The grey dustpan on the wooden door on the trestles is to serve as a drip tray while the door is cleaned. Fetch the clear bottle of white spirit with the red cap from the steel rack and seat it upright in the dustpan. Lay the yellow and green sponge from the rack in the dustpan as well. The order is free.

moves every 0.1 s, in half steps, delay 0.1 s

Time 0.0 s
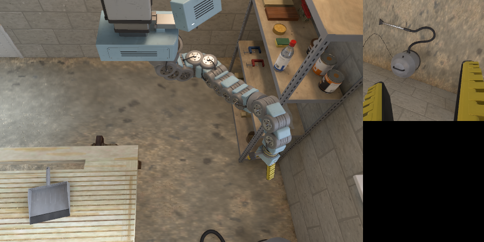C561 R603775345495597478446516582092e581727408

hold
R513492510495498504500e515492519
R536478525488494507500e532490543
R555464543482488512500e548488569
R562456558475484517500
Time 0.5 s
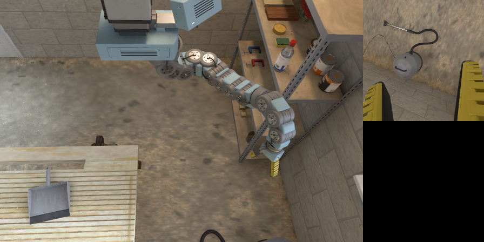C561 R606773347493596473444518581092e584726412

R562454571474484518500
R558460579475484520500
R550464585475482520500
R544470593477480519500
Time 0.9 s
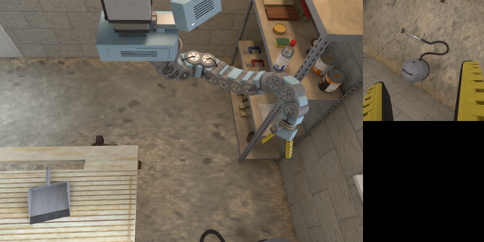C561 R621762365485587452430524567092e595730430

R536474599478480518500
R529480600480482516500
R524486604483482517500
R523488605484480515500
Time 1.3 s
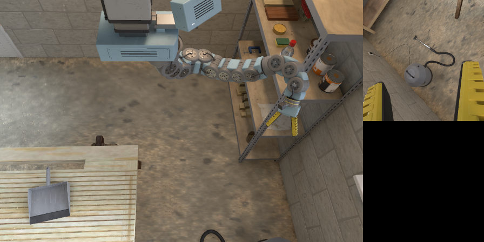C561 R628757386483576437418525552092e599734453

R519492607484480513500e470460635
R515496606484482513500e468470626
R515506624486476514500e465508620
R511506622487476513500
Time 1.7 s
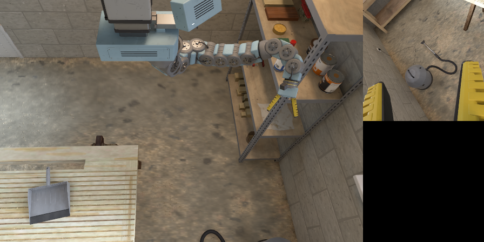C561 R632755410487567427409521536092e595732478

R507506605489480509500
R507510607490480510500e469528579
R507512605490480510500e464512583
R507514607491480508500
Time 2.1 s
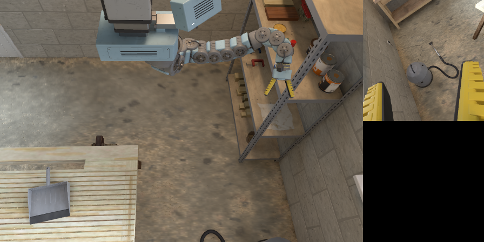C561 R634757434495559420403516518092e588740497

R504514607492478506500
R504516607492478506500e461518573
R503518606495478507500e456502573
R501520610495476507500e454512568
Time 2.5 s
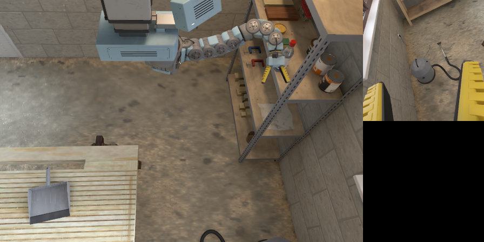C561 R635760458506554416401512501092e579745514

R498522607494476505500
R497522605494476505500e452512562
R496524603495476507500e450500563
R494526607497474505500e448506557
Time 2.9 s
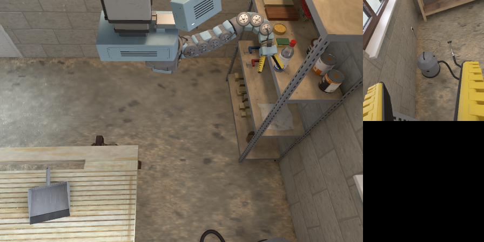C561 R634765481519550416402507482092e569748528

R493526606497472503500e449520548
R491528607498472504500
R489528604498472504500
R487528605497470503500
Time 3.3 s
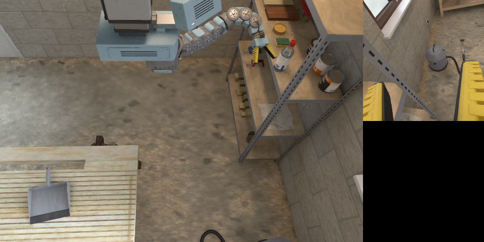C561 R632771505535549420408504462092e558751540

R485530602497470503500
R482530602498470504500
R480532603500468503500
R477534603500468503500e449526523
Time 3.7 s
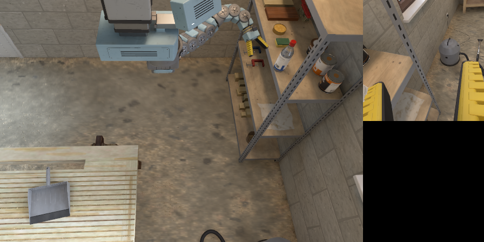C561 R629776525549548428417501444092e547757548

R475534600500466503500e448522521
R473534601500464503500
R474532595500464503500
R473530588500466503500
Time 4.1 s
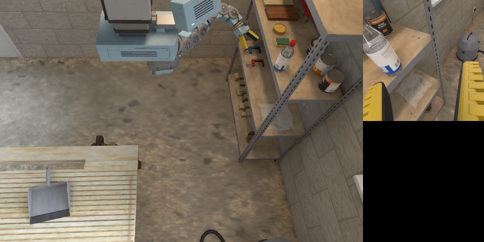C561 R623785550567549444436498423092e536763552

R471530585501468502500e471538495
R466534589503464503500
R464536593503458503500
R463536591503458503500
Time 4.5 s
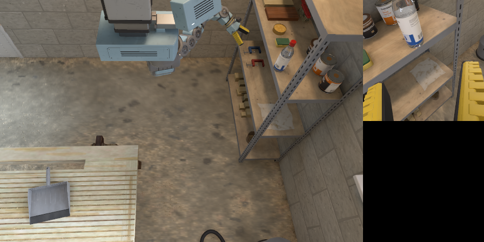C561 R615792570578552464459498409092e529770553

R461534585504458505500
R459530584504456505500
R461530573504458505500
R465526562504464505500
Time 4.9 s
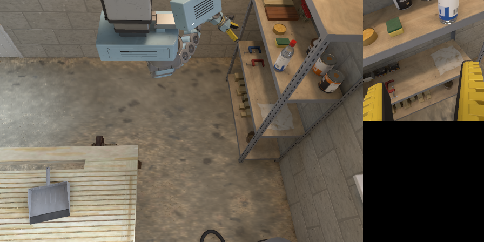C561 R606799589583555490490498401092e526779548

R474518547503472503500
R489510524
R499504506501496502500
hold
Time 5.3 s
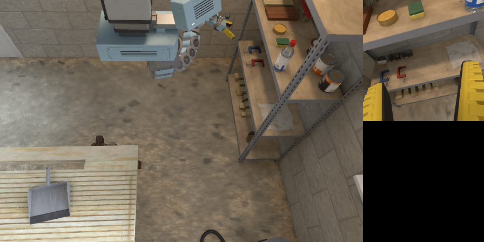C561 R601802597583556504505499400092e527783544

hold
B501500500
B508500500
B519500500
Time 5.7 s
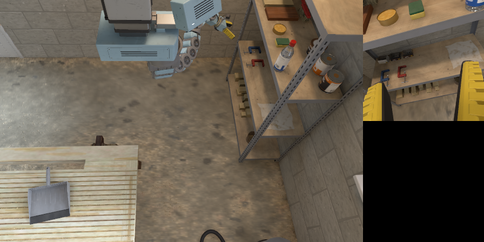C561 R602802597582557505506500400092e528783544

B532500499
B542500499
B551500499
B558500500
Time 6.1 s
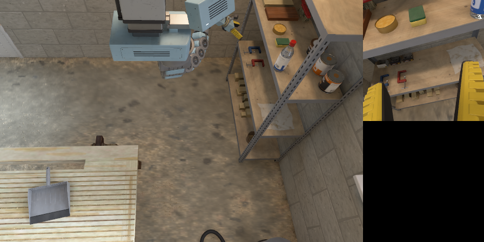C561 R617802597582557504505500400092e541783544

B562500499
B564500499
B563501499
B560501499
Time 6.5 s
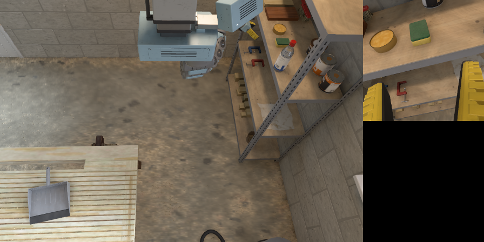C561 R645802598582557504505500400092e568783545

B555500499
B548500500
B539500500
B528500499
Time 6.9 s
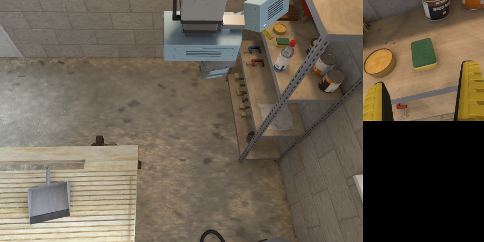C561 R669802599582557504505500400092e593783546

B516500499
hold
R497500500
hold
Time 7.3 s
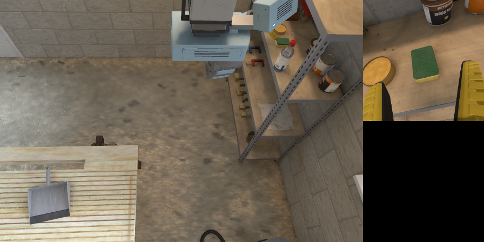C561 R675802599582557504505500400092e601783546

hold
hold
R521514501
R544530503500498500500
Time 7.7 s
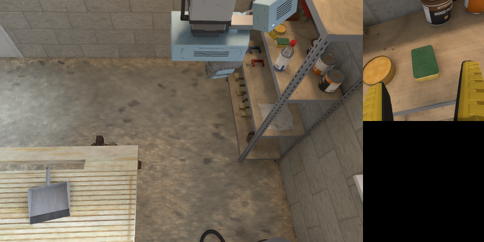C561 R675802599582557504505500400092e601783546

R559540504
R569546503
R569550506502498499500
R561552502
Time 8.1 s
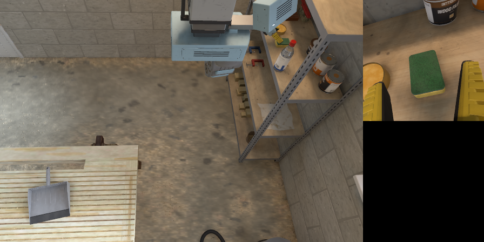C561 R687811600582557504505499400092e603783550

R545548502503496500500
R531540501
R521528501
R516524500
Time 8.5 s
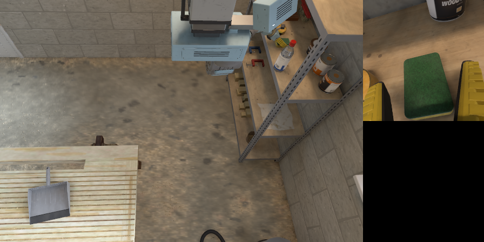C561 R698822601582557505506500400092e606782555

R514520499
R511516501
R507510502500500500500
hold
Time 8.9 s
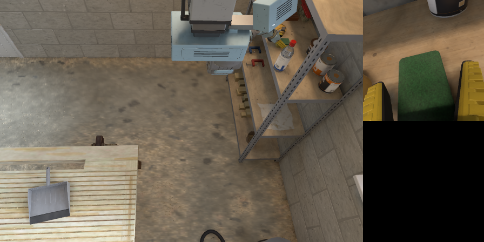C561 R701826601582556506507500400092e609783556

hold
hold
R500500500500500500460
R500500500500500500460
R500500500500500500460
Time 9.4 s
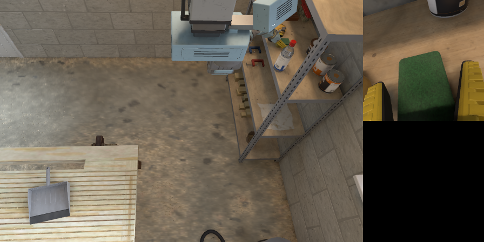C561 R701826601582556506507500400092e609783556

R500500500500500500462
hold
hold
hold
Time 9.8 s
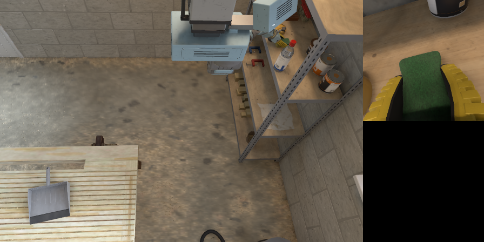C561 R701826601582556506507500400048e609783556

hold
R497496500500500500496
R492472499e490484500
R484448500
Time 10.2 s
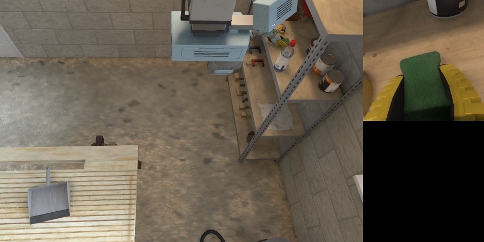C561 R701825601582557506507500400047e609783556

R463438509
R438444516500502500500
R416468526500504500500
R404490531499504498500
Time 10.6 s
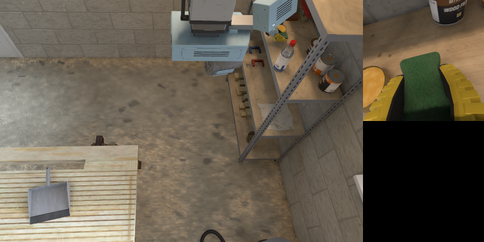C561 R690813603582557506507501400047e603779555

R399498534499506498500
R399502534e431506529
R399500534499506498500
R397500534
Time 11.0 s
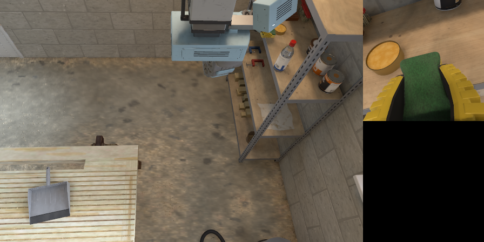C561 R668812611582556504504500400047e591783557

R398500536498504501500
R403500532500506500500
R413500529
R428502522
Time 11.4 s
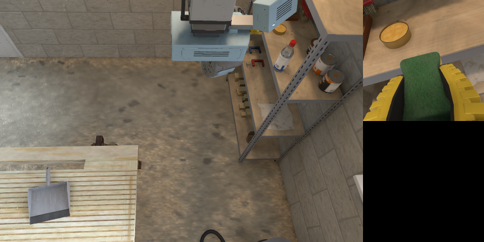C561 R646812618583556501501501400047e575784563

R460498514498502501500
R485498507
R500498503500502500500
hold
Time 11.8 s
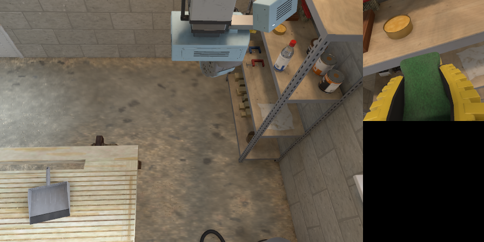C561 R639812620583556500500500400047e568782566

hold
B499500500
B497500497
B494500491
B491500485
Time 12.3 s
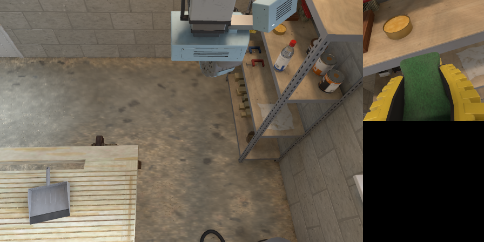C561 R639812620583556499499500400047e567782566

B486500479
B481500473
B477499466
B473498461
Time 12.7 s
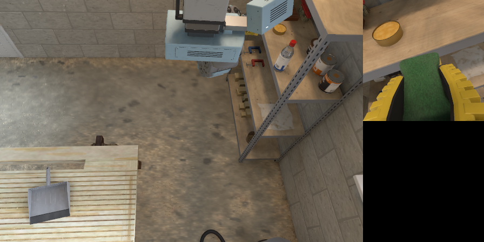C561 R643812613582556494493500400047e568782564

B468497456
B464495451
B460493446
B455490441
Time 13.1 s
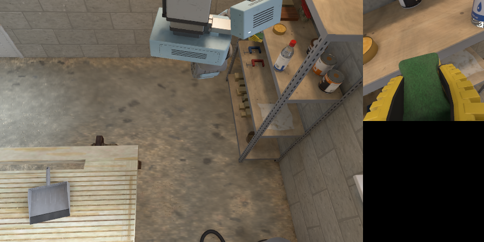C561 R649812595581556483480500402047e568782557

B451487437
B447484434
B445480431
B443476428
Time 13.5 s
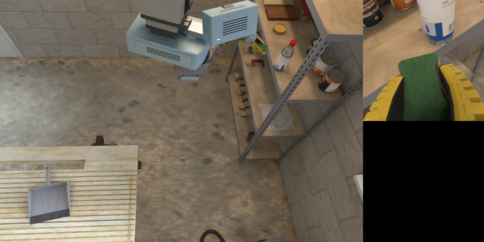C561 R651812566576556468461500408047e564782544

B441472426
B440466424
B441461422
B442458421
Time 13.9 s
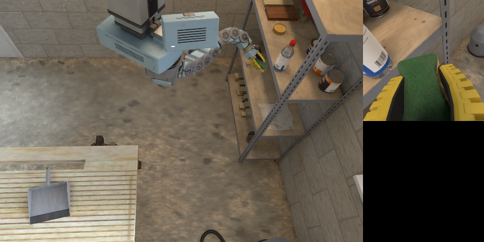C561 R642812526567556452441500419047e553782524

B444455421
B447451421
B451448422
B455446423
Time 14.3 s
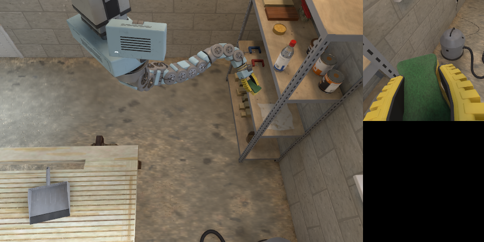C561 R622812479553556437424500436047e535782499

B459445424
B464445427
B470446429
B474448432
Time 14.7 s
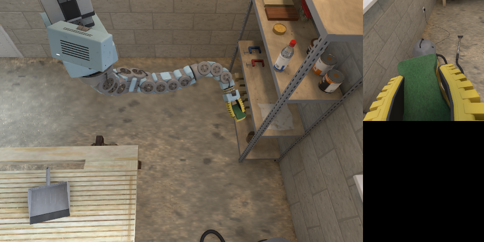C561 R592812433537556426411500455047e512782472

B478451436
B483453440
B487457444
B489461448
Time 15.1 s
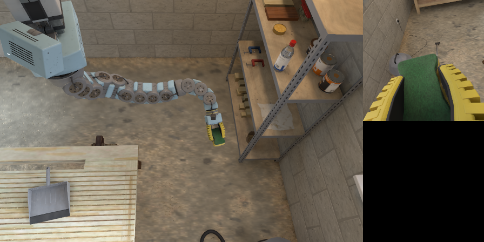C561 R564812398524556421404500471047e489782449

B492465453
B495469459
B496474465
B497479470
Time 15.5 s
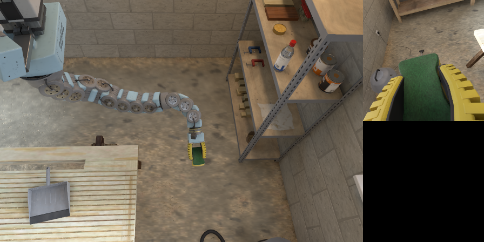C561 R533812367510556418401500488047e471782431

B499483476
B499488482
B499492488
B500496494
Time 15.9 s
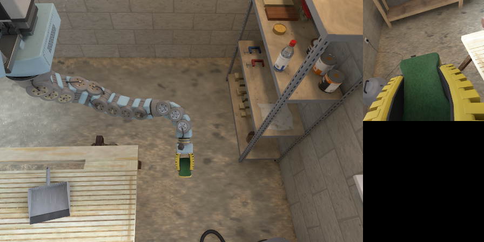C561 R518812353503556417400500496047e462782423

hold
hold
hold
hold
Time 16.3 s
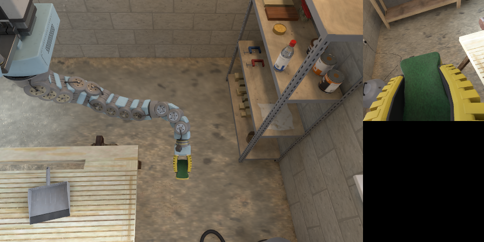C561 R517812352503556417400500497047e460782422

R478508482500502500500
R456518461500506500500
R438526445500508500500
R430532438500508500500
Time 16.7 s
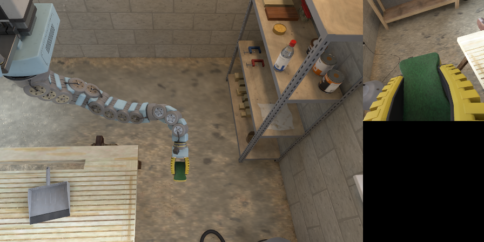C561 R512814348501556417400500499047e457785417

R422532432500510500500
R421532430500510500500
R421532433500510500500
R419532437500510500500
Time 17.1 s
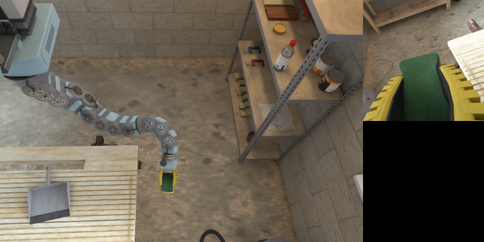C561 R498820336497557418400500504047e445796402

R415536442500512503500
R412534448500512500500
R410534452500510500500
R410534452500510500500
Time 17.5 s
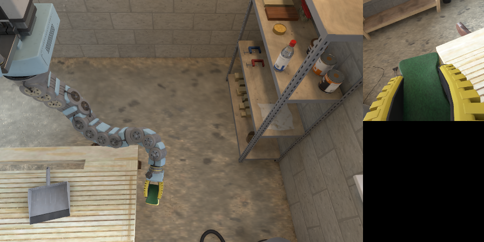C561 R478828322489556418401500513047e431804389

R411534453500510500500
R408534456500510500500
R406534463501512502500
R403536468501512502500
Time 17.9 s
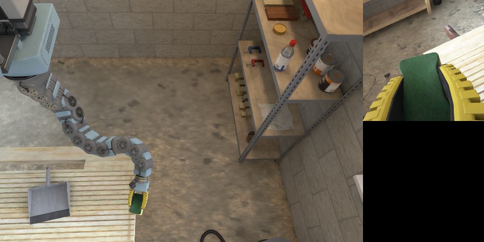C561 R458835312484556419402501520047e415810380

R405534471500510500500
R402538476500510500500
R401536479500512500500
R403536481500512500500
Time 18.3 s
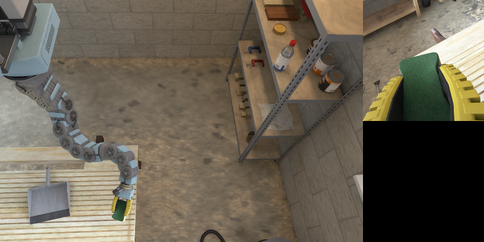C561 R436843305477557421404500528047e398815374

R403538485500512500500
R400538490501512502500
R399538496501512502500
R400538500500512500500
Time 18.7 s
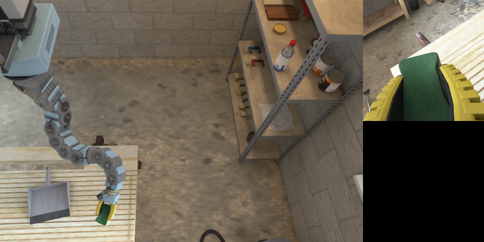C561 R414851302470557423407500536047e381820373

R404538505500512500500
R401540508500512500500
R405538512500512500500
R404540518500512500500
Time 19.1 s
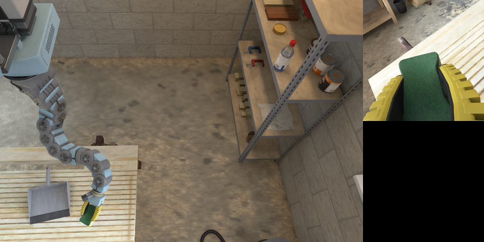C561 R392860303463557426410500544047e365824376

R405542525501512502500
R406542527501512502500
R407542531500512500500
R409542534500514500500e444518542
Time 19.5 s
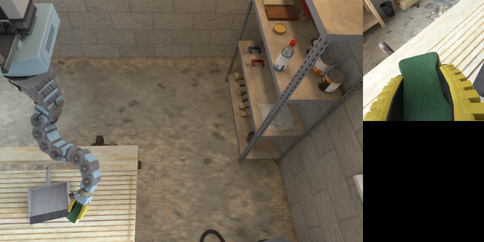C561 R371869308457557430415500552047e350827382

R414542540500514500500e449518546
R417544546500512500500e449516546
R418544551500512500500
R420544554500514500500
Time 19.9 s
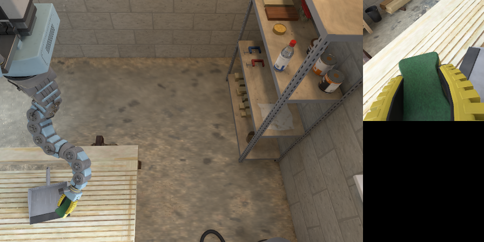C561 R352879316450556434420500560047e338831391

R421546558502514499500
R428546560500514500500
R433548567500516500500
R439548567500514500500
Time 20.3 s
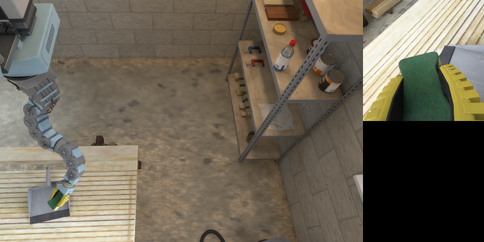C561 R335889329444556440427500568047e329834402

R447540558501512502500
R458532549503510500500
R477518529502506499500
hold
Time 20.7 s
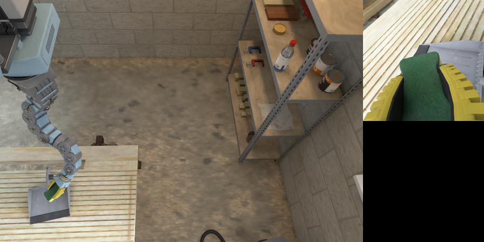C561 R322898342438556445434500575047e323837411

hold
hold
R480510488
R459520474
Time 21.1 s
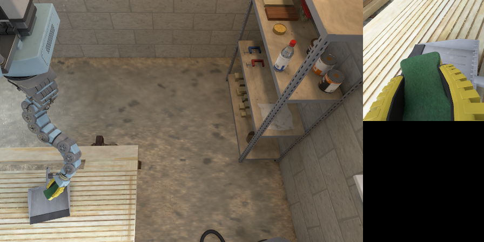C561 R322898343438557446435500576047e323837412

R440526466
R430532461
R428538458500500497500
R433544459
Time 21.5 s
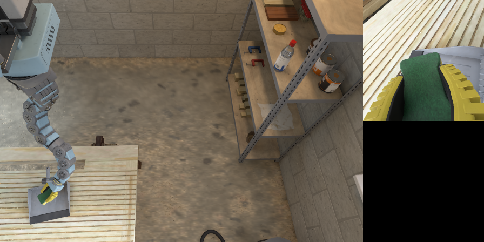C561 R312904337437557447435499576047e320838408

R448556467
R464564480
R484558490
R493546495
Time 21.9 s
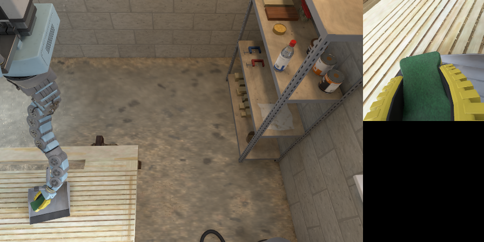C561 R298917328437557447435500576047e321843403

R497534500
R499528498
R500524497
R496520498
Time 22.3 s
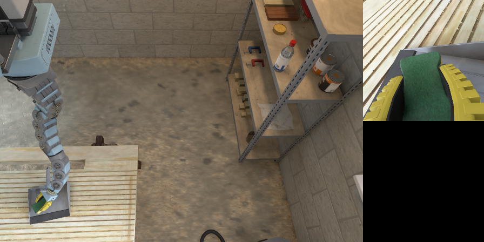C561 R297926327438557446435500576047e326847400

hold
R503504500
hold
hold
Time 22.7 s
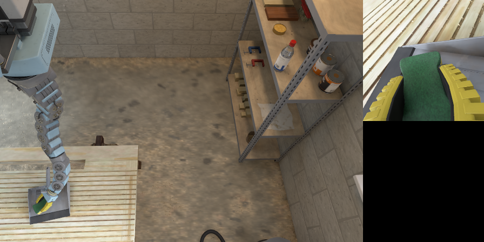C561 R296928327438557446435500576047e328848399

R500500500500500500529
hold
hold
hold
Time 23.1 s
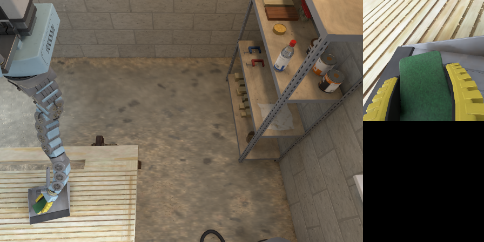C561 R296928327438557446435500576061e328848399

R500496500
R501482502
R503464500
R503448503
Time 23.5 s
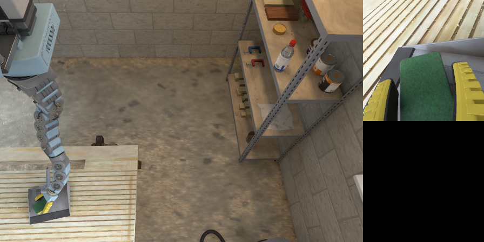C561 R297927327438557447435500576076e327847400

R502438506
R513432513
R518426516
R533424515500498503500
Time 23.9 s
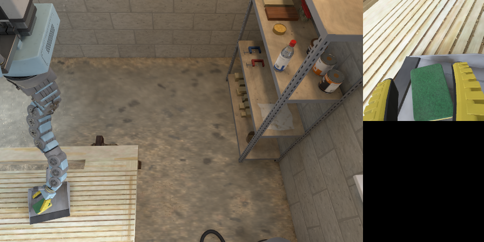C561 R299913329439558447435500576076e319840404

R549424507500494503500
R568436489498488501500e507474502
R580452472498482501500
R591462460497476503500
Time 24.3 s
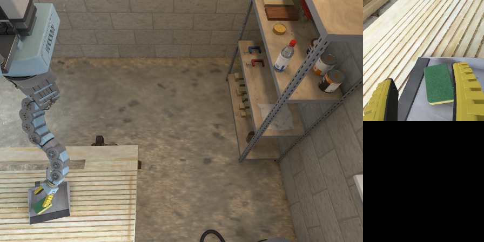C561 R310897331441558444431500572076e316832406

R592468462498476504500
R596468469500476503500
R601468473500476500500
R601470478499476498500
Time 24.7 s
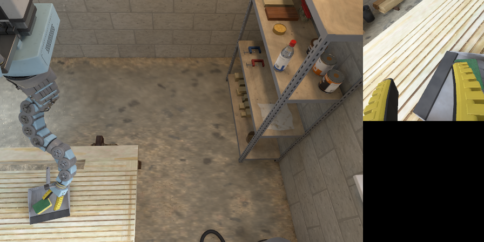C561 R328890324450557435420500560076e321830400

R600468481500476500500
R599468490500476500500
R602468493498476501500
R601470501498476501500
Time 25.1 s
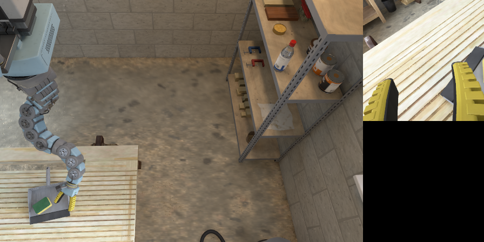C561 R353882319465557426410500543076e328828395

R602470506500476500500
R600470512500476500500e534494488
R599470515500476500500e534494491
R598470524500476500500e535492490
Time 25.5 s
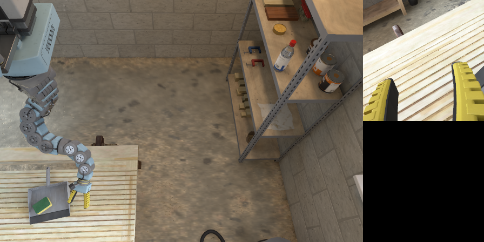C561 R376875321479556420403500525076e336826391

R597470528499476498500e537492488
R595470532500476500500e538492490
R593470536500476500500
R586472536500478500500
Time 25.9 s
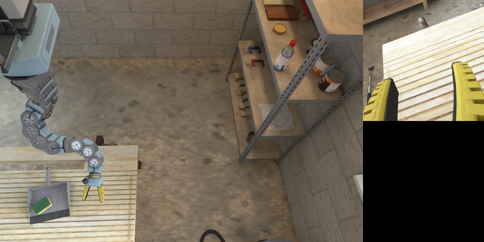C561 R397868327494556418400500507076e345825388

R573476534500482500500
R549484522500488500500
hold
R500500500
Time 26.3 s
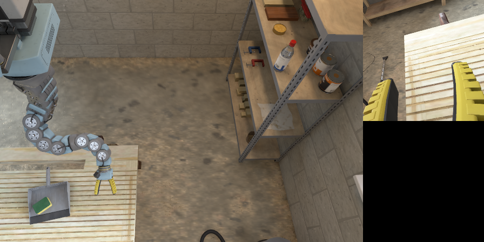C561 R413863334505556418400500493076e352823387

hold
R500500500
B500502502
B500506509
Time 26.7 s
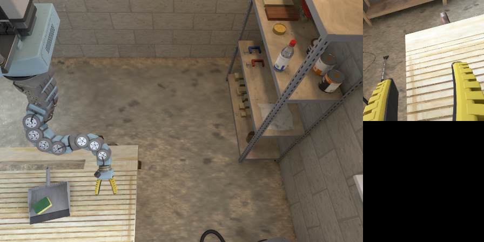C561 R413863334506556418400500493076e352823387

B501512517
B501519526
B501525534
B502531541
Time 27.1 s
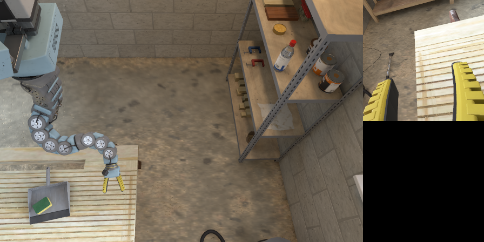C561 R426863339511556418401500487076e360823387

B504537548
B506542555
B509547562
B512552567
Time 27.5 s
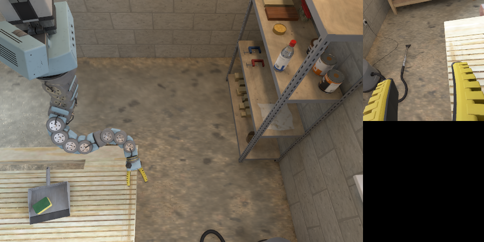C561 R460863351523556421404500472076e385823389

B515556571
B519558574
B524560577
B529561580
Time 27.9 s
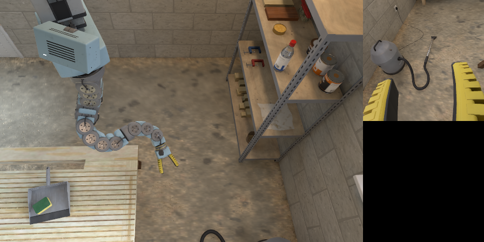C561 R506863374540556428413500451076e424823394

B533560581
B536557581
B539554580
B542551578
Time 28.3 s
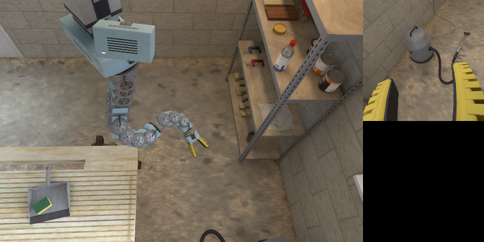C561 R553863404557556440428500431076e467823404

B543546576
B542541572
B541535568
B540529563
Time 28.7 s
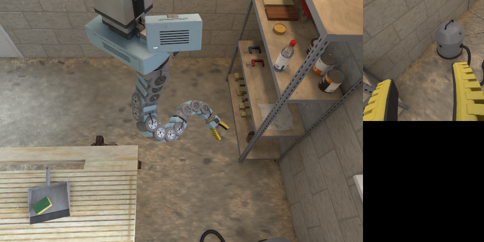C561 R585863430568556453443499418076e506823416

R499500498 B537525557
B533521551
B528516544
B523511536
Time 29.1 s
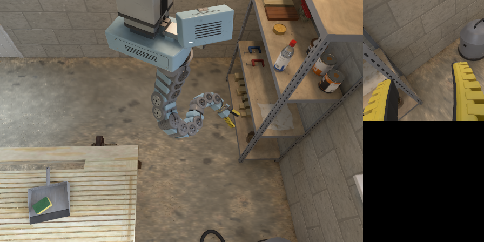C561 R609863457576556467460500408076e532823427

B519508529
B513506521
B508504512
hold
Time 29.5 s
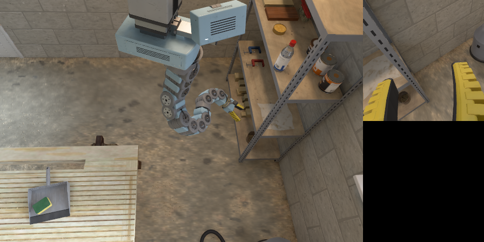C561 R617863468578556473468500405076e544823432

hold
hold
hold
R515480516500496500516
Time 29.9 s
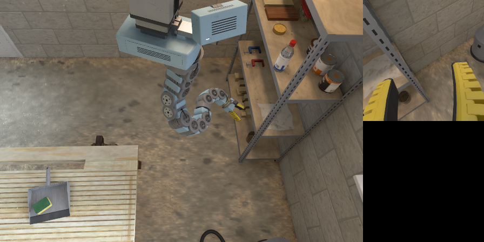C561 R617863468578556473468500405076e545823433

R531458532500492500500
R545440543500488497500
R547434549500486497500
R552428558500484497500
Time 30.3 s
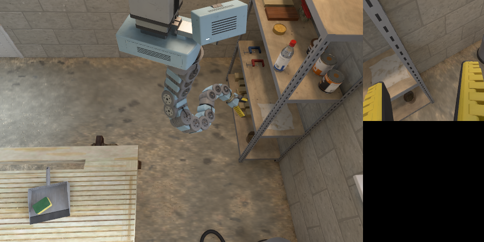C561 R624853476580556479475500403092e550819436

R550428560499484498500
R547426562499484498500
R544428565500484497500
R544428565500484497500e544470539
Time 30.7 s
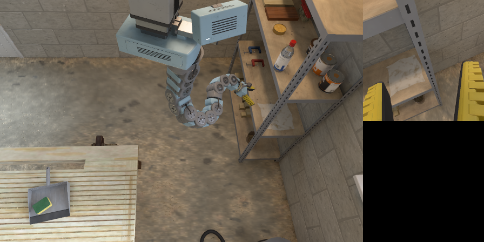C561 R635837489582555488486499401092e561812443

R543430566500484497500e542472543
R541428570500484497500
R538430570500486497500
R535428572500486497500
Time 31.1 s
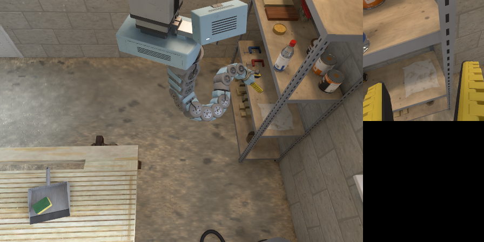C561 R644821504584554498498499400092e571804453

R532432572500484497500
R532432572500484497500
R530432573502486499500
R527430576502486499500
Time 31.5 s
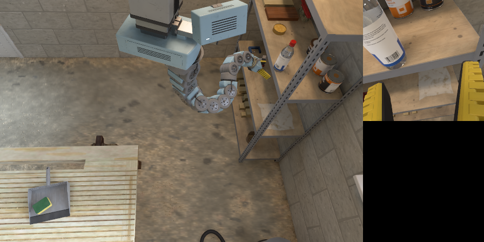C561 R651806521584554507509500400092e580795464

R523434574500486497500
R519442565500488497500
R514454553500490497500
R509474531
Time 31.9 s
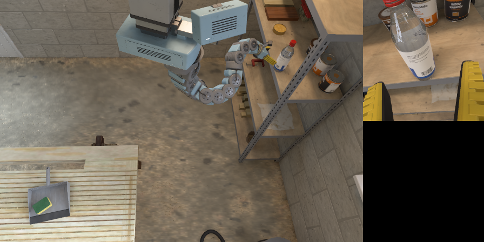C561 R656792536583553516519500402092e586785476

hold
hold
hold
R527512502500494500500
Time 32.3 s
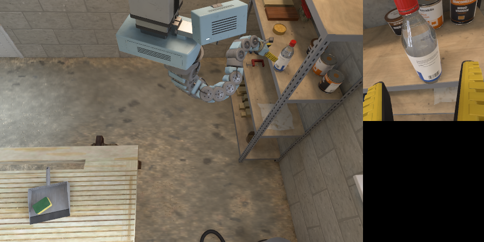C561 R657790538584552517520500402092e587783480

R557524503500490500500e516522500
R576532506502490499500
R580532513502490499500
R576526511
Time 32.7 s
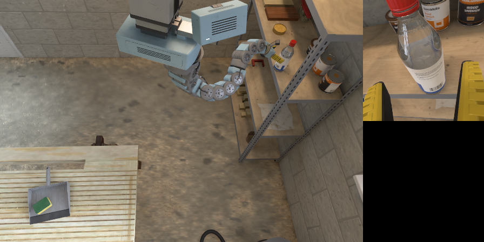C561 R670796540582553522526500404092e590786481

R561518512
R543514509
R529508507
R522508505
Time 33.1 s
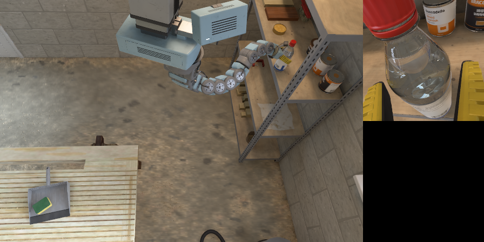C561 R683799543582553524528500404092e593786488

R521508507
R512508503
hold
hold
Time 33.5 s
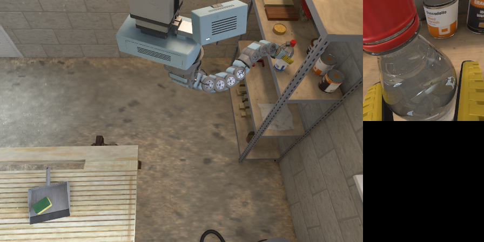C561 R686800544582552524528500404092e594786492

hold
R502500499500500500471
hold
R500500500
hold
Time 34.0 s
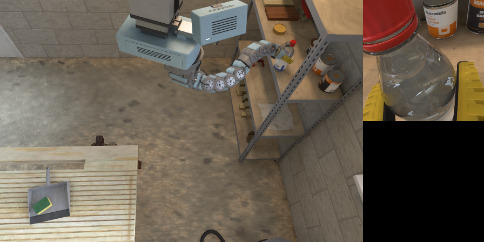C561 R686801544582552524528500404080e594786492

hold
hold
R500496500
R497476500
R493452498
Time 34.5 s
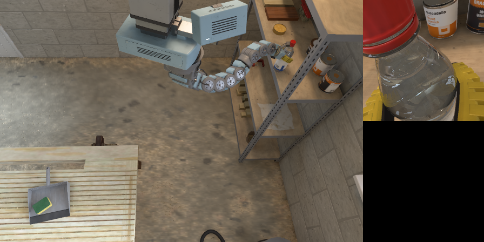C561 R686800544582552523528500404071e594786492

R482436497500506500500
R468438495500512500500
R451458493502522499500
R440478492502528499500
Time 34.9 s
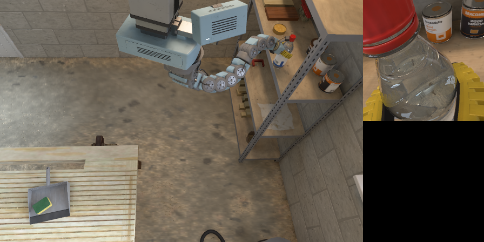C561 R680789543583552518522500402071e593781491

R434492491500532500500
R438494490500532500500
R445494493500528500500
R455494495500522500500
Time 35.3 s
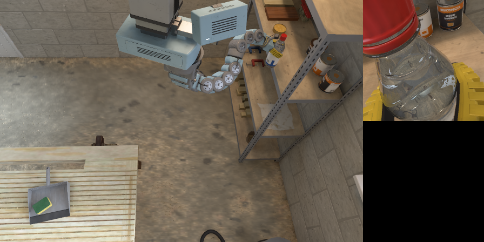C561 R665788540585552500500500400071e586781496

R476494496500514500500
hold
hold
hold
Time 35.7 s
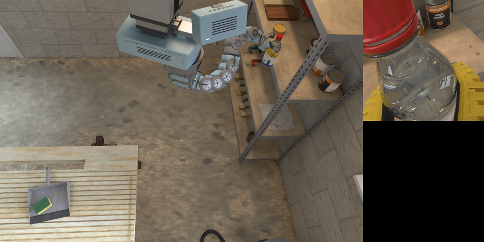C561 R661787540585552493492500400071e583781500

hold
B496498495
B490496486
B483493476
R498494501 B476490467
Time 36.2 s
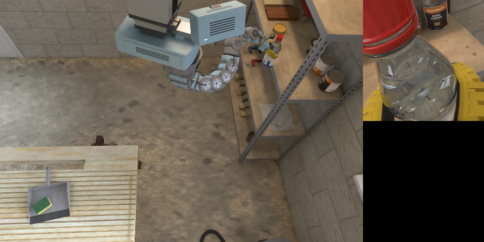C561 R660787536585552491490500401071e582781498

R497496500 B469487458
B463483451
B457478443
B453474437
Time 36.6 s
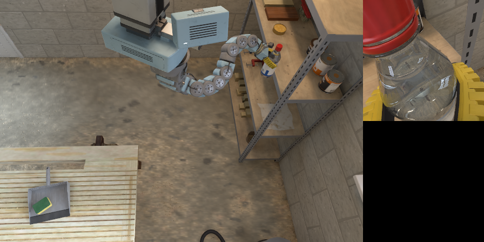C561 R654787514583552481478500403071e572781485

B450469431
B448464427
B448460424
B449455422
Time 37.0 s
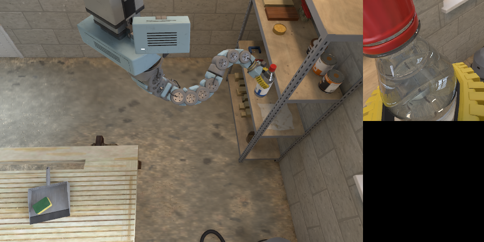C561 R637787473577552464458500409071e550781462

B451451421
B454449421
B458448423
B464448427
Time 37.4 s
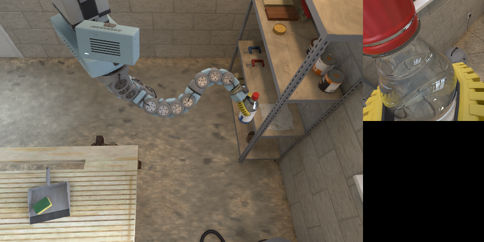C561 R605787425567552447437500422071e518781435

B469449431
B474452435
B479457441
B484462448
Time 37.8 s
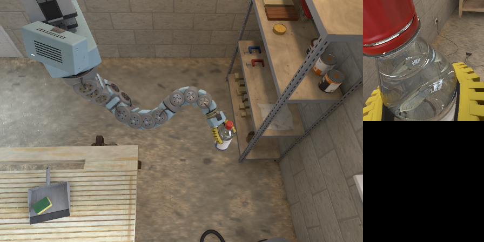C561 R567787383554552434422500437071e485781412

B489467457
B492474465
B494481474
B497488484
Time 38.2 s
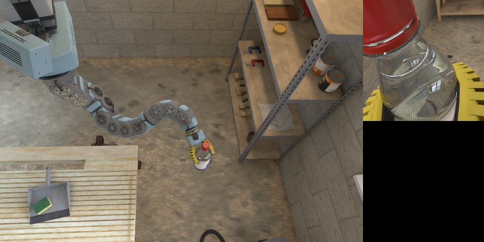C561 R540787358544552427414500449071e462781398

B499494493
hold
hold
hold
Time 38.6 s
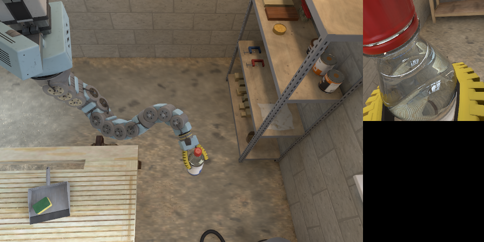C561 R534787353542552425413500451071e457781395

hold
R479506481500504500500
R456514458500508500500
R434524437500510500500
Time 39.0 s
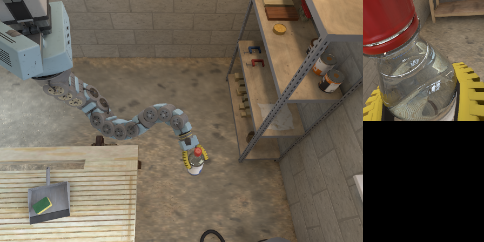C561 R532787352541552425412500452071e456781394

R423528426500512500500
R414534415501514502500
R413532414500516500500
R408534417500516500500
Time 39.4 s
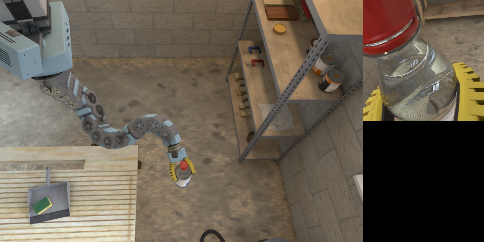C561 R518793339535552422409500459071e444786381

R403536424501516502500
R401532431501516502500
R396534437500516500500
R393538440500516500500e418532474
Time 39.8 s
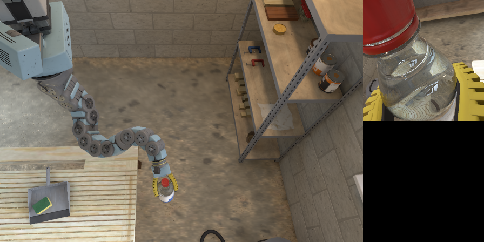C561 R495802320524552418404500471071e427791370

R392536443500516500500
R391534447500516500500
R386536450501516502500
R386536460501518502500
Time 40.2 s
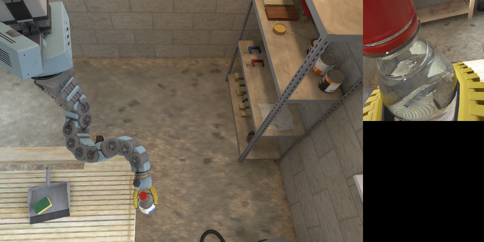C561 R471810307515552416401500483071e409798365

R385536469500518500500
R383538473500518500500e419528511
R381538473501518502500e423528516
R383538479501518502500
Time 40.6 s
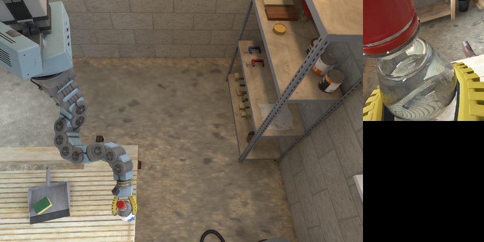C561 R446819300504552414400501496071e390803366

R383540489500518500500
R385538497500518500500
R382540503501518502500
R380540507501518502500
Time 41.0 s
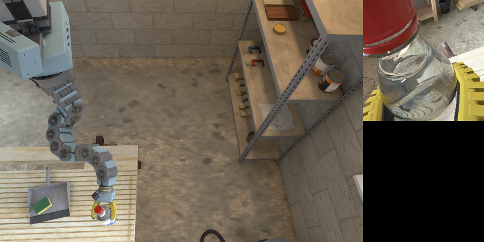C561 R420828297492552415400501510071e373808371

R382540510501518502500e436524548
R384542519501518502500
R385542526500520500500
R385542533500520500500
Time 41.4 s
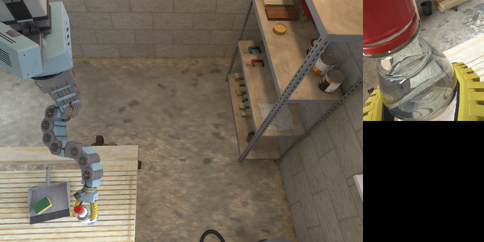C561 R397837298482552417402500521071e358813382

R388544539503520500500
R393544542503520500500
R394546549501520502500
R397544557500520500500e469518579
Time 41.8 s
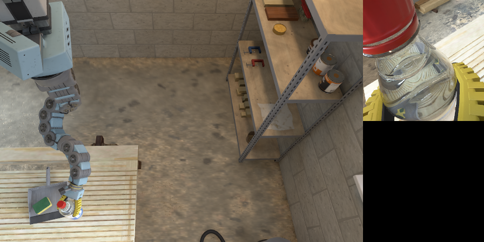C561 R368848307468552421407500537071e346816396

R404544562500522500500
R407548569501522502500
R411546571501520502500
R419548581502522499500
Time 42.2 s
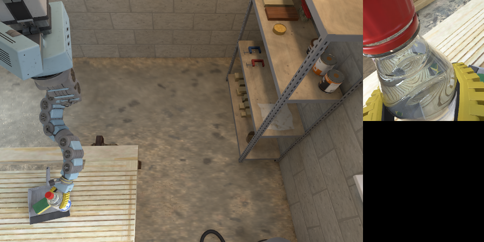C561 R349857319457552426413500550071e339820413

R424550584502524499500e497518577
R424558581502522499500
R427566569500520500500
R440578525500512500500
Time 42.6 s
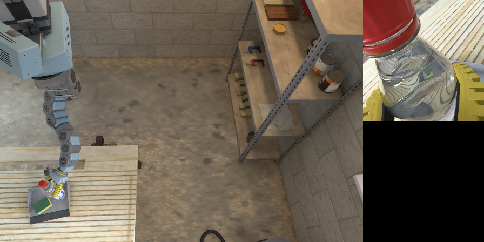C561 R328871339445552435424500565071e337824429

R453590492503506500500e504552486
R475582482
R494566489
R501544494502500496500
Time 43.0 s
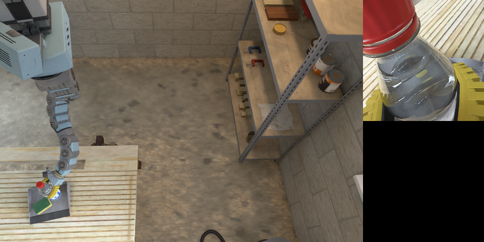C561 R317890340440551438428499569071e338835430

R502528499
R504520499
R503520497
R502520499
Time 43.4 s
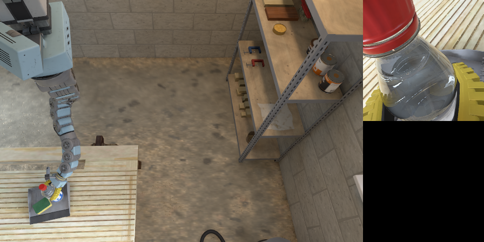C561 R317899340441552438428500569071e341839428

R502516499
R503508497
hold
hold
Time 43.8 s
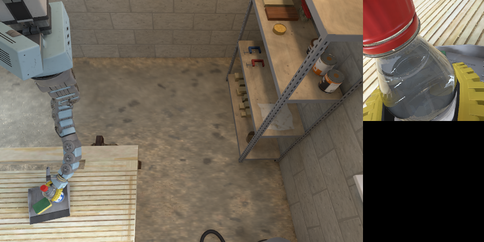C561 R317903339441552439428500569071e342841428

hold
R500498500500500500516
hold
hold
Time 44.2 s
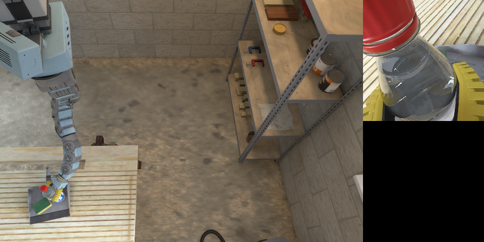C561 R317903339441552439428500569083e342841428

hold
R505500506
R515494516
R524490524
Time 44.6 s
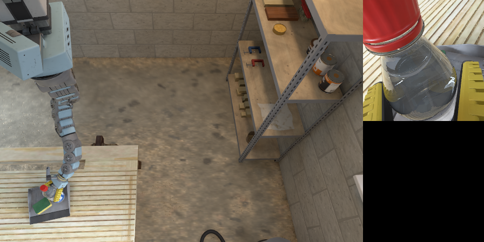C561 R318902341441552439428500569092e342841428

R526490526
R528490532
R535486541e518496539
R545478546502500499500e519492546
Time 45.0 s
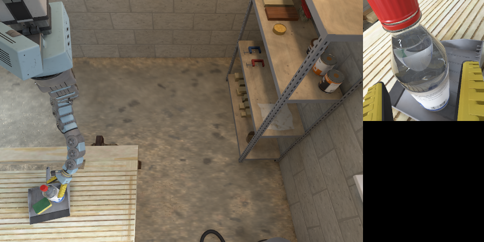C561 R324900347441552439428500569092e343840433

R551468551
R552458556502500499500
R552454556503500497500
R546456548503500497500
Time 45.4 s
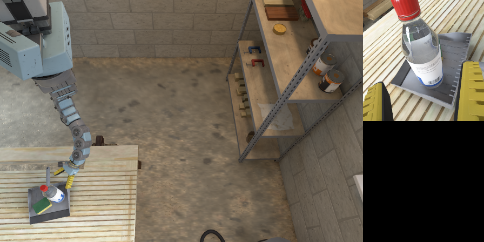C561 R336891359442555439428500569092e347837444

R538464541503500497500
R524474527502502499500
R510488510
hold
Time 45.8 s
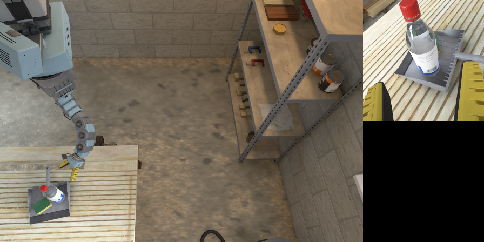C561 R343884367444557440428501569092e350833452

R500500500
hold
hold
hold
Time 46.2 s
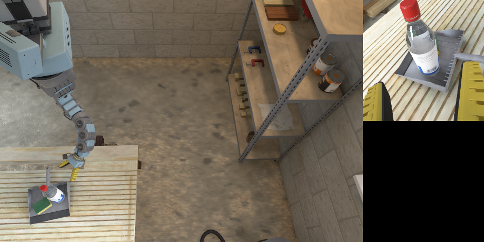C561 R343884367443557440428500569092e351833452

hold
hold
hold
hold
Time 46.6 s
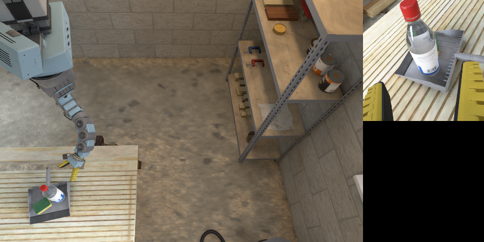C561 R343884367443557440428500569092e351833452

done
